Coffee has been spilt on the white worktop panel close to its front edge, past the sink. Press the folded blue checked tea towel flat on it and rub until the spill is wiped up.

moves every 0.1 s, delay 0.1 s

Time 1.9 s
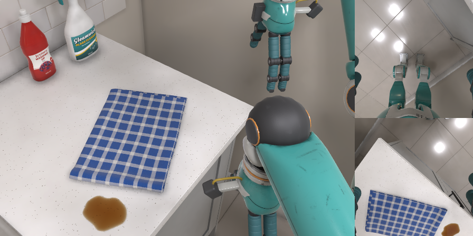C546 R547606393500600500514500401126t500425646i512574647m488574647e599569442 L528630316500600501486499599126t500575645i512426647m488426647e555590249

hold
R499500501
R497499503499500501500
R493499507497499502500
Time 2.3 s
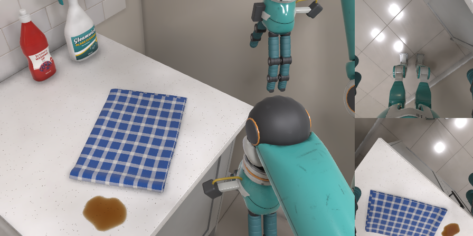C546 R547606393500600500514500401126t500425646i512574647m488574647e599569442 L528630316500600501486499599126t500575645i512426647m488426647e555590249

R489498512495498503500
R484498517493497505500e499515515
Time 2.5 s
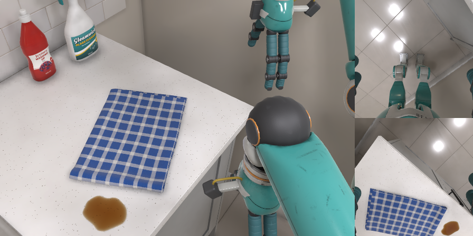C546 R546606395499600498514498401126t500425646i512574647m488574647e599571444 L528630316500600501486499599126t500575645i512426647m488426647e555590249

R480499522492496506500e499519517
R477501525491495507500e495524519
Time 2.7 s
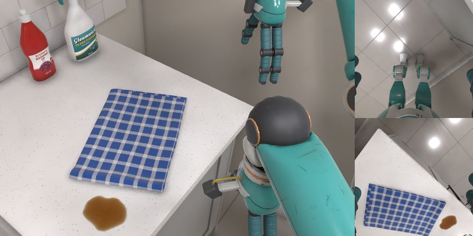C546 R542605398495600493517494402126t500425646i512574647m488574647e599574447 L528630316500600501486499599126t500575645i512426647m488426647e555590249

R472504528491495507500e491529521
R468508530490494508500e488533520
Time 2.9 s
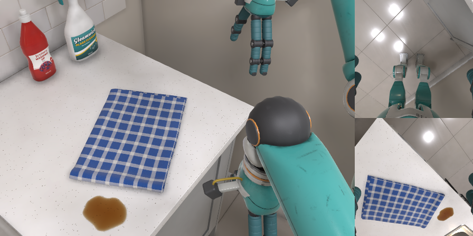C546 R537606404491598485521487403126t500425646i512574647m488574647e598580452 L528630316500600501486499599126t500575645i512426647m488426647e555590249

R465515529490493508500e484537518
R462521526491491508500e479540515
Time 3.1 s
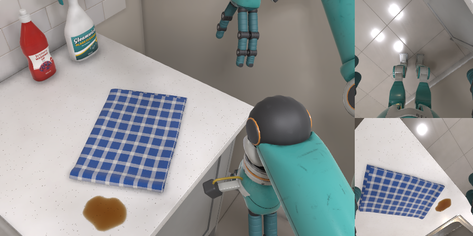C546 R530607410486596477526481405126t500425646i512574647m488574647e595587456 L528630316500600501486499599126t500575645i512426647m488426647e555589249

R459526522493490507500e474541510
R457532514494489507500e470541505
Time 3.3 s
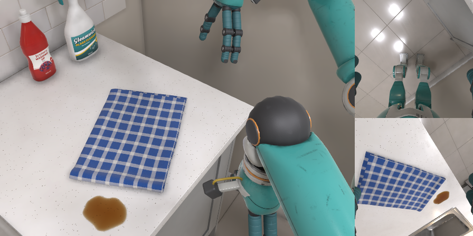C546 R522611416482593468534476409126t500425646i512574647m488574647e591596460 L528630316500600501486499599126t500575645i512426647m488426647e555590249

R456537506495488507500
R455539497497487506500
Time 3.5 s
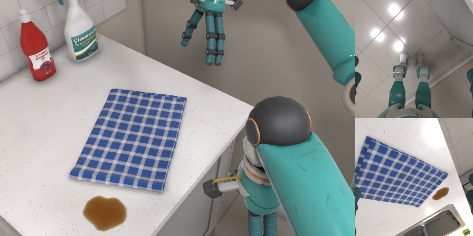C546 R512618419481590462543473414126t500425646i512574647m488574647e584605461 L528630316500600501486499599126t500575645i512426647m488426647e555590249

R455541487499485506500
R457541477501484506500
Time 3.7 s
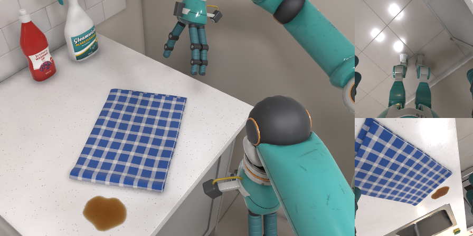C546 R502627419481588457553472420126t500425646i512574647m488574647e575614460 L528630316500600501486499599126t500575645i512426647m488426647e555589249

R461538470502483505500e464524477
R464535464503483505500e464518473
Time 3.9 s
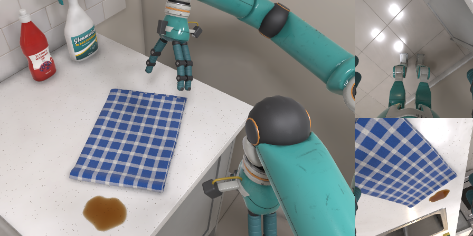C546 R492636414483588455563475427126t500425646i512574647m488574647e566622455 L528630316500600501486499599126t500575645i512426647m488426647e555589249

R469531461505483506500e466515471
R473526459506484506500e470511470
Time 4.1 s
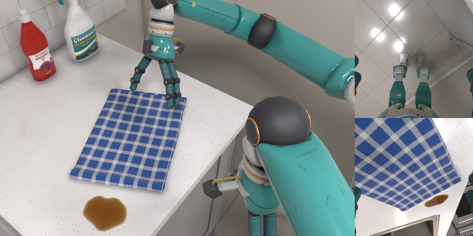C546 R484644407486588454574478436126t500425646i512574647m488574647e558626449 L528630316500600500486499599126t500575645i512426647m488426647e555590249

R478521460506485505500
R483517464506486505500
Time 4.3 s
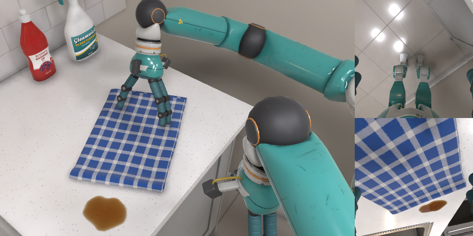C546 R478650398488589457582484445126t500425646i512574647m488574647e551629442 L528630316500600501486499599126t500575645i512426647m488426647e555589249

R486513469505488504500
R489509474505490503500
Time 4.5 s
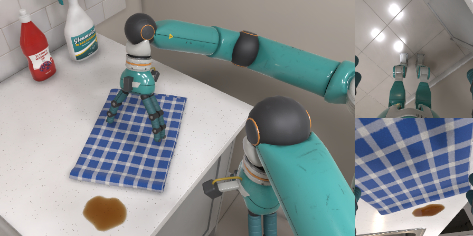C546 R474654389490591460588490454126t500425646i512574647m488574647e545630436 L528630316500600501486499599126t500575645i512426647m488426647e555589249

R493507480504492503500
R496504487502495502500
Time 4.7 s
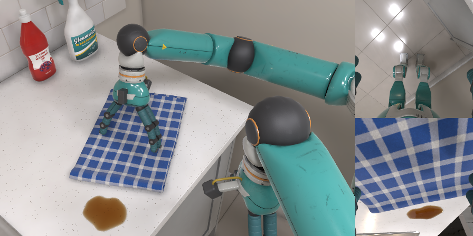C546 R471656384491592462592493462126t500425646i512574647m488574647e542630430 L528630316500600501486499599126t500575645i512426647m488426647e555589249

R499502495501498501500
hold
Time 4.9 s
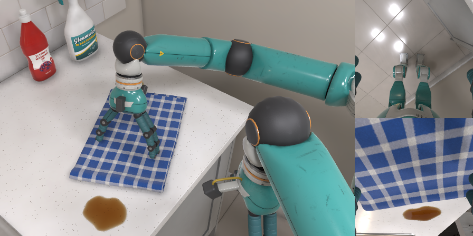C546 R470657380491593464594495466126t500425646i512574647m488574647e540630428 L528630316500600501486499599126t500575645i512426647m488426647e555589249

R500500500
hold
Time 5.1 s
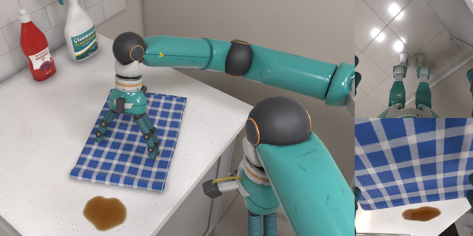C546 R471658380491593464594496466126t500425646i512574647m488574647e540630428 L528630316500600501486499599126t500575645i512426647m488426647e555589249

hold
R500503500
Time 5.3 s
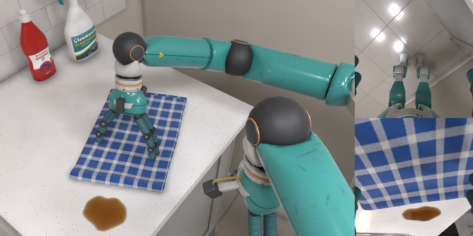C546 R470658380491593464594496466126t500425646i512574647m488574647e540630428 L528630316500600501486499599126t500575645i512426647m488426647e555589249

R500509501
R500512501
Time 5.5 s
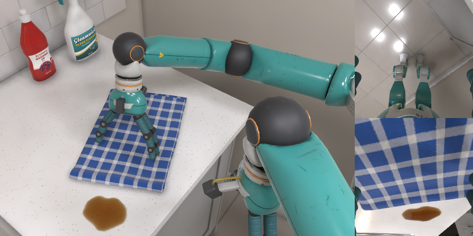C546 R470658380491593464594496466126t500425646i512574647m488574647e540630428 L528630316500600501486499599126t500575645i512426647m488426647e555589249

R500512500
R500509499
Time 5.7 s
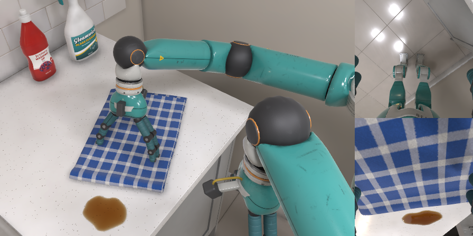C546 R470661380491593464594496466126t500425646i512574647m488574647e541632429 L528630316500600501486499599126t500575645i512426647m488426647e555589249

R500507500
R500505500
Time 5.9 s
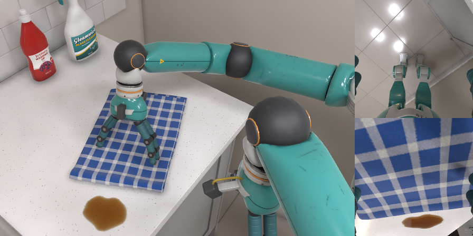C546 R470663380491593464594496466126t500425646i512574647m488574647e541633429 L528630316500600501486499599126t500575645i512426647m488426647e555589249

R500505500
R500505500
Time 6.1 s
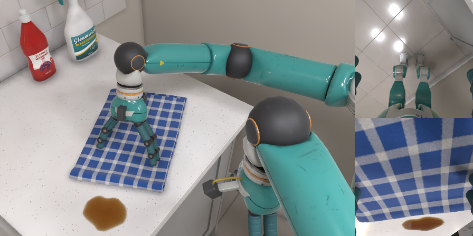C546 R470664380491593464594496466126t500425646i512574647m488574647e541633429 L528630316500600501486499599126t500575645i512426647m488426647e555589249

R500504500
R499504497
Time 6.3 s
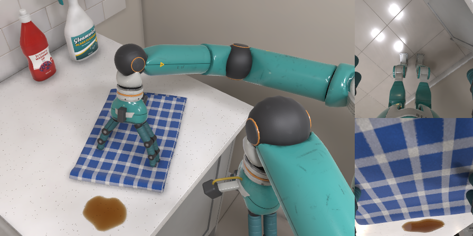C546 R470665380491593464594496466126t500425646i512574647m488574647e541634429 L528630316500600501486499599126t500575645i512426647m488426647e555589249

R496505492500501500500
R493505486
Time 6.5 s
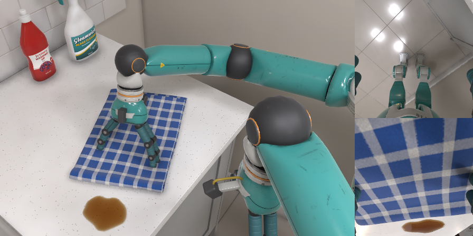C546 R470666380491593464594496466126t500425645i512574647m488574647e541634429 L528630316500600501486499599126t500575645i512426647m488426647e555589249

R491505480500501499500
R489505476500502499500
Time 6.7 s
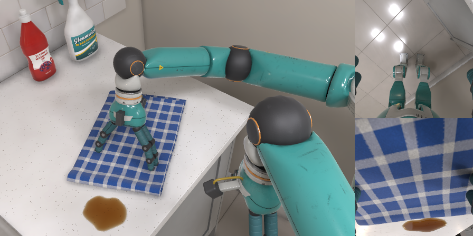C546 R469666377490593464594496465126t500425645i512575646m488574647e540634427 L528630316500600501486499599126t500575645i512426647m488426647e555589249

R488506473500502500500
R487506471500502500500
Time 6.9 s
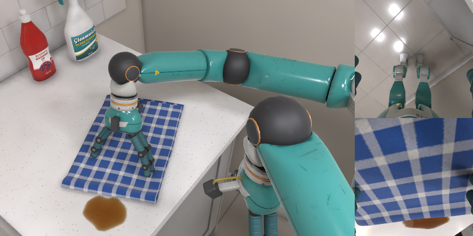C546 R467666372490593464593496464126t500425645i512574646m488574647e538634422 L528630316500600501486499599126t500575645i512426647m488426647e555589249

R486506470500503499500
R486506470500503499500i500499501
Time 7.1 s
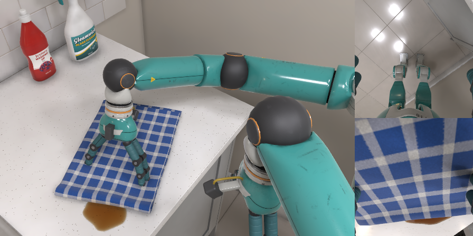C546 R464666366489593464593496462126t500425645i512575646m488574647e535633417 L528630316500600501486499599126t500575645i512426647m488426647e555589249

R486505471500502500500
R486506471500502500500
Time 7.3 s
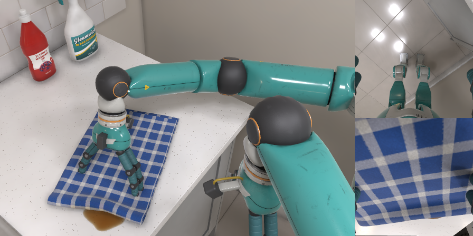C546 R461666360489593465592496460126t500424645i512575646m488574647e533632411 L528630316500600501486499599126t500575645i512426647m488426647e555589249

R486506471500503500500
R488506470i500498501
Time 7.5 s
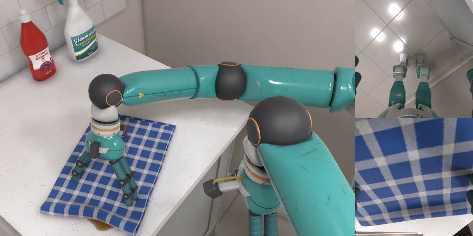C546 R458666354488593465591496459126t500425645i512575647m488574647e531630404 L528630316500600500486499599126t500575645i512426647m488426647e555589249

R490506469
R497506472500501500500
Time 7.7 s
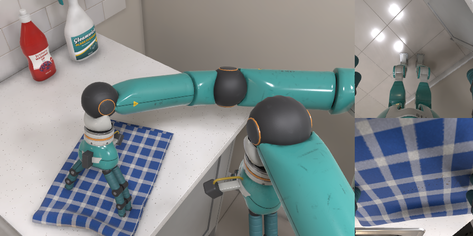C546 R455666348487593465590496457126t500425645i512575647m488574647e530628397 L528630316500600500486499599126t500575645i512426647m488426647e555589249

R510506478t500501501
R520506489i500498500
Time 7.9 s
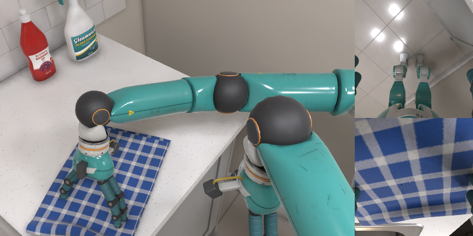C546 R454666342487593465590496457126t500424645i512574647m488574647e529627391 L528630316500600501486499599126t500575645i512426647m488426647e555589249

R524506504
R522507517
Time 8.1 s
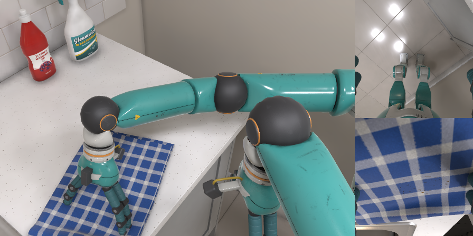C546 R458666339487593465590496456126t500424645i512572648m488574647e529629395 L528630316500600501486499599126t500575645i512426647m488426647e555589249

R517506526t500503501i500501499
R506506527i500501500
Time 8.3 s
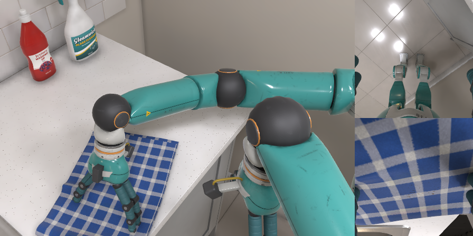C546 R463666342486593465590496456126t500424645i512573647m488574647e531632403 L528630316500600501486499599126t500575645i512426647m488426647e555589249

R492506523
R481506513t500501500
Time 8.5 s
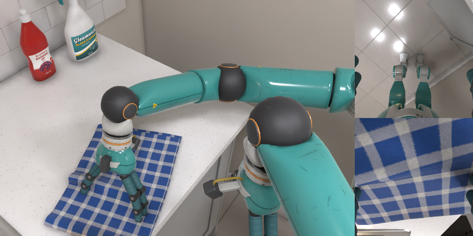C546 R465666348486592465590497456126t500426646i512575646m488574647e532633408 L528630316500600501486499599126t500575645i512426647m488426647e555589249

R475506499
R477507485t500499499i500497502
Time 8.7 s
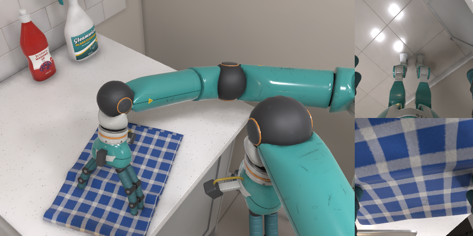C546 R461666351486592465590497457126t500427646i512576645m488574647e532632407 L528630316500600501486499599126t500575645i512426647m488426647e555589249

R483506476t500498499i500496502
R494506474
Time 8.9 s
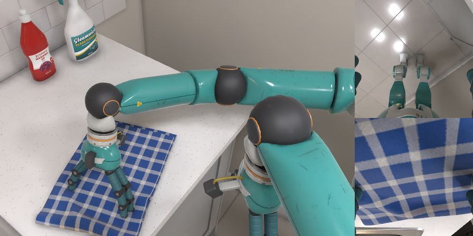C546 R456666348486593465590497457126t500426646i512576646m488574647e530629399 L528630317500600501486499599126t500575645i512426647m488426647e555589249

R507506476t500499500i500496502
R517506486i500496501
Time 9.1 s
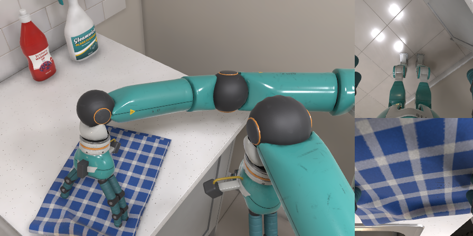C546 R454666343487593465590496457126t500425645i512575646m488574647e529627392 L528630316500600501486499599126t500575645i512426647m488426647e555589249

R523506501
R523507515
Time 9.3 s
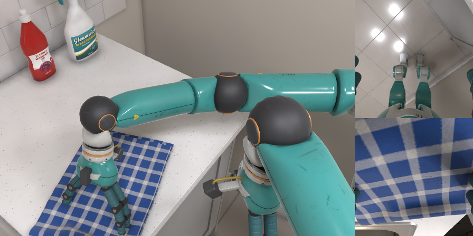C546 R458666339487593465590496457126t500424645i512572648m488574647e529629394 L528630316500600501486499599126t500575645i512426647m488426647e555589249

R519507524i500501500
R508506527t500502501i500501500
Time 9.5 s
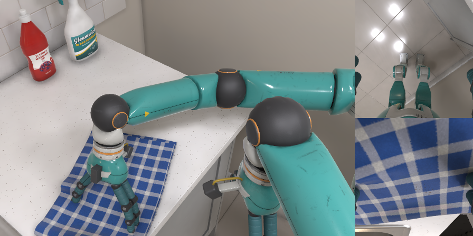C546 R462666342487593464590496456126t500424645i512571647m488574647e531632402 L528630316500600501486499599126t500575645i512426647m488426647e555589249

R495506526i500501500
R484506516
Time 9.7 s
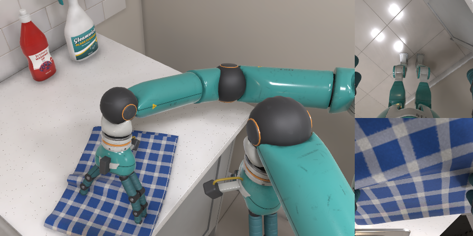C546 R465666347487592464590496456126t500425645i512574646m488574647e532633408 L528630316500600501486499599126t500575645i512426647m488426647e555589249

R476506501i500498501
R476506487
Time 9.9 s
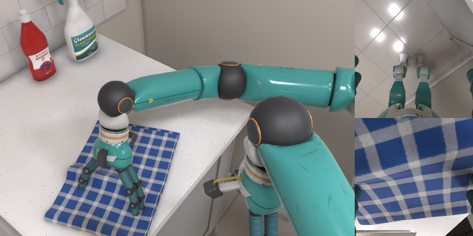C546 R462666351486592464590497457126t500426646i512576646m488574647e532632407 L528630316500600501486499599126t500575645i512426647m488426647e555589249

R481506478t500499500
R491506474i500496502
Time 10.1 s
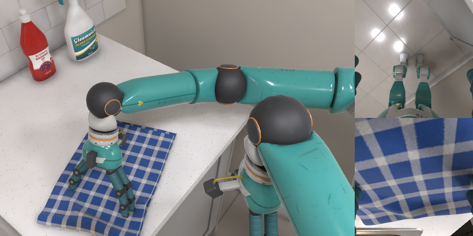C546 R456666348486593465590497457126t500426646i512576646m488574647e530629400 L528630317500600501486499599126t500575645i512426647m488426647e555589249

R504506474
R515506484
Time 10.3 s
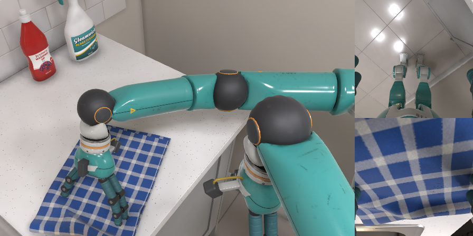C546 R454666343487593465590496457126t500424645i512574646m488574647e529627392 L528630316500600501486499599126t500575645i512426647m488426647e555589249

R522507498
R524507512
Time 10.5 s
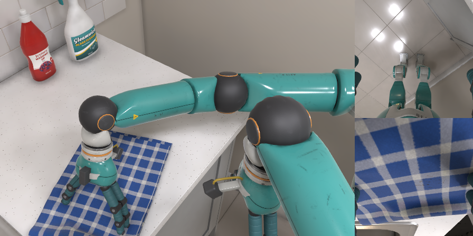C546 R457666339487593465590496457126t500424645i512572648m488574647e529628394 L528630316500600501486499599126t500575645i512426647m488426647e555589249

R521507522i500501500
R515507528501499499500t500502500i500501499
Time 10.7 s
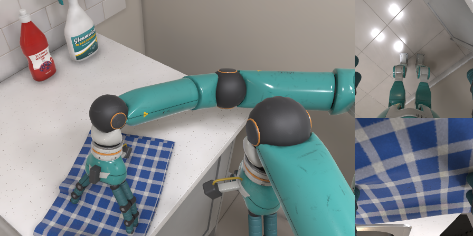C546 R462665341487593464590496456126t500424645i512572648m488574647e530631401 L528630316500600501486499599126t500575645i512426647m488426647e555589249

R509507531501498499500t500502500i500501499
R505506533501498500500
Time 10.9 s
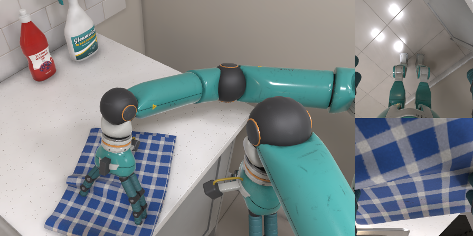C546 R465666347487593464590496457126t500425646i512573647m488574647e532633408 L528630316500600501486499599126t500575645i512426647m488426647e555589249

R504506534501497499500
R505506534501497499500
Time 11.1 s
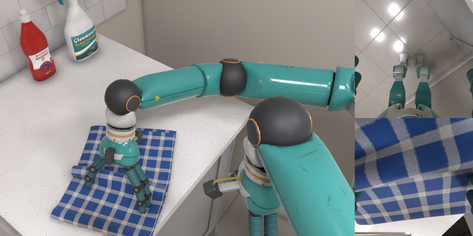C546 R466666353487593464591497458126t500426645i512575646m488574647e534633414 L528630316500600501486499599126t500575645i512426647m488426647e555589249

R505506533500498499500i500498501
R505506533500498499500
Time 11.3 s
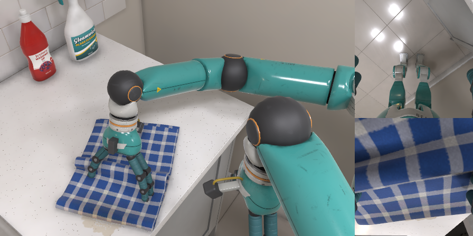C546 R468666360488593464592497460126t500426645i512575646m488574647e536633419 L528630316500600501486499599126t500575645i512426647m488426647e555589249

R504507534501497499500i500497502
R504507533501497498500t500499501
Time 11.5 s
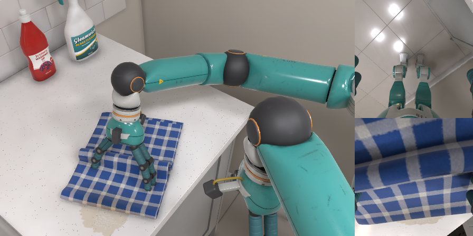C546 R469666367488592463592497462126t500426645i512576646m488574647e538634423 L528630316500600501486499599126t500575645i512426647m488426647e555589249

R504506530501498498500t500499500i500496502
R503507526501499499500t500499500
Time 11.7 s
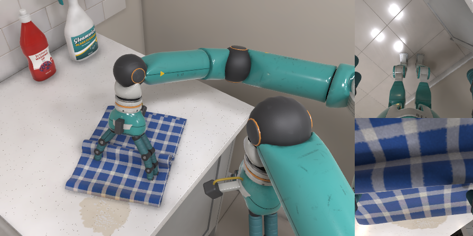C546 R470666373489592463593496464126t500426646i512575646m488574647e540633427 L528630316500600501486499599126t500575645i512426647m488426647e555589249

R503507520501499499500i500497501
R502507515501499499500
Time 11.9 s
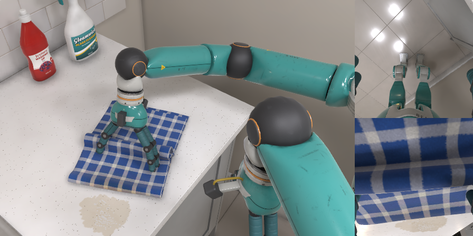C546 R470666378490592463593496465126t500425646i512575647m488574647e541633430 L528630316500600501486499599126t500575645i512426647m488426647e555589249

R501507508
hold
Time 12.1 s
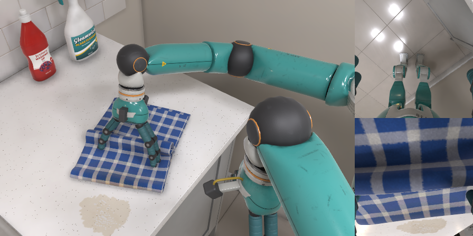C546 R471666381490592463594496465126t500425646i512574647m488574647e542633431 L528630316500600501486499599126t500575645i512426647m488426647e555589249

Ri500497501
hold
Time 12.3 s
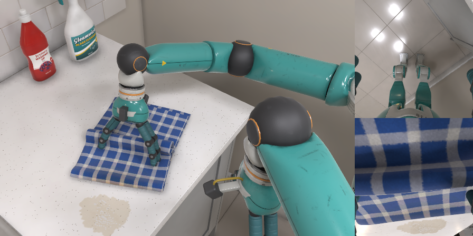C546 R471666381490592463594496466126t500425646i512574647m488574647e542633431 L528630316500600501486499599126t500575645i512426647m488426647e555589249

hold
R500496502
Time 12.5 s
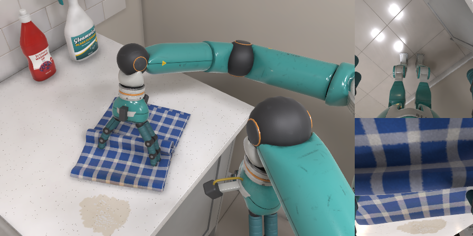C546 R471666381490592463594496466126t500425646i512574647m488574647e542633431 L528630316500600501486499599126t500575645i512426647m488426647e555589249

R501489503
R502477502
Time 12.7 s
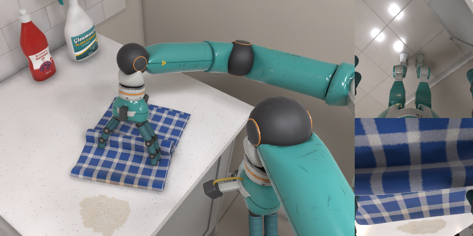C546 R471665381491593464594496465126t500425646i512573647m488574647e542632431 L528630316500600501486499599126t500575645i512426647m488426647e555590249

R505465500i500501500
R510461499i500502499
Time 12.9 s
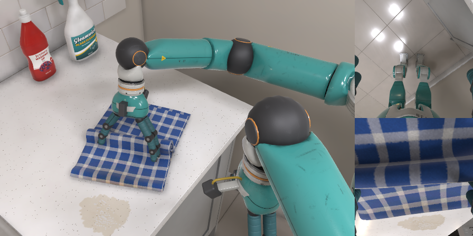C546 R471661382491593464594496465126t500425646i512572647m488574647e542630431 L528630316500600501486499599126t500575645i512426647m488426647e555589249

R513463500
R517465501
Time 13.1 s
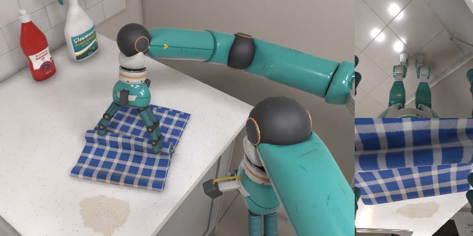C546 R473652382490593464594496465126t500425646i512573647m488574647e542626431 L528630316500600501486499599126t500575645i512426647m488426647e555589249

R520467501
R518476500
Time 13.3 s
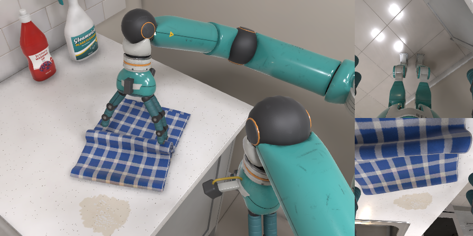C546 R477644382490593464594496465126t500425646i512574647m488574647e543623433 L528630316500600501486499599126t500575645i512426647m488426647e555589249

R513485500
R507493500
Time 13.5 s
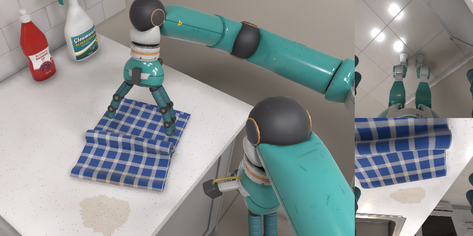C546 R481638382490593464594497465126t500425646i512574646m488574647e544620434 L528630316500600501486499599126t500575645i512426647m488426647e555589249

R502498500
hold
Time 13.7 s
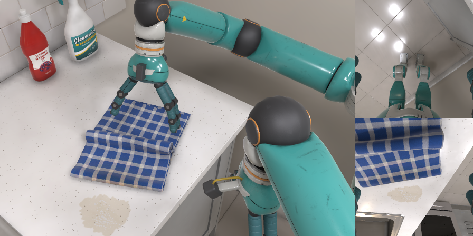C546 R483636382490593464594496465126t500425646i512574646m488574647e545620435 L528630316500600501486499599126t500575645i512426647m488426647e555589249

hold
hold
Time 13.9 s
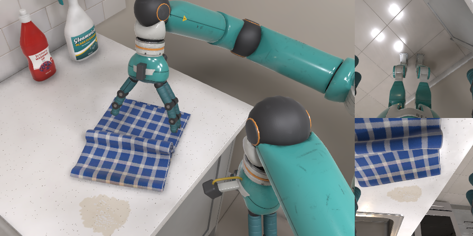C546 R483636382491593464594496466126t500425646i512574646m488574647e545620435 L528630316500600501486499599126t500575645i512426647m488426647e555589249

hold
hold
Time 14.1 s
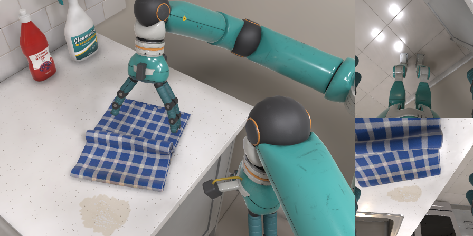C546 R483636382491593464594496466126t500425646i512574646m488574647e545620435 L528630316500600501486499599126t500575645i512426647m488426647e555589249

hold
hold
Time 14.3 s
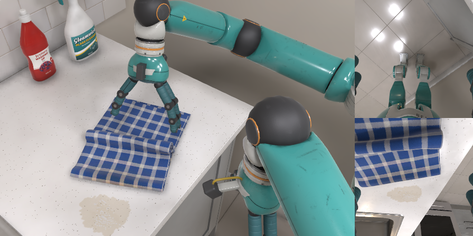C546 R483636382491593464594496466126t500425646i512574646m488574647e545620435 L528630316500600501486499599126t500575645i512426647m488426647e555589249

hold
hold
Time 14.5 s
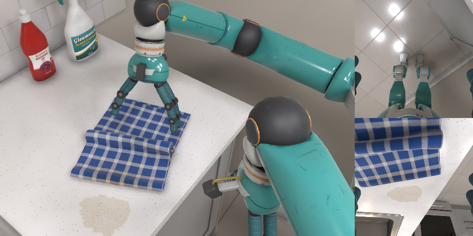C546 R483636382491593464594496466126t500425646i512574646m488574647e545620435 L528630316500600501486499599126t500575645i512426647m488426647e555589249

hold
hold
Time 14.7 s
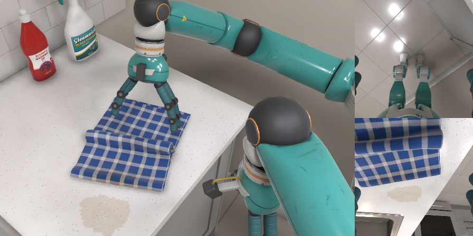C546 R483636382491593464594496466126t500425646i512574646m488574647e545620435 L528630316500600501486499599126t500575645i512426647m488426647e555589249

hold
hold
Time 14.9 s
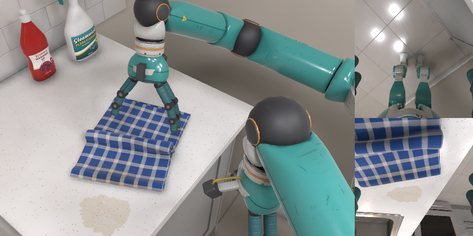C546 R483636382491593464594496466126t500425646i512574646m488574647e545620435 L528630316500600501486499599126t500575645i512426647m488426647e555589249

hold
hold
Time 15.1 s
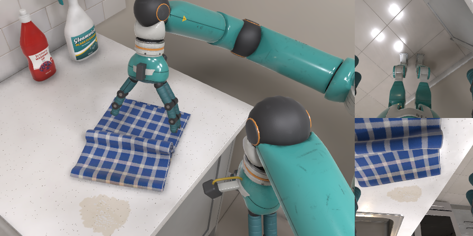C546 R483636382491593464594496466126t500425646i512574646m488574647e545620435 L528630316500600501486499599126t500575645i512426647m488426647e555589249

done
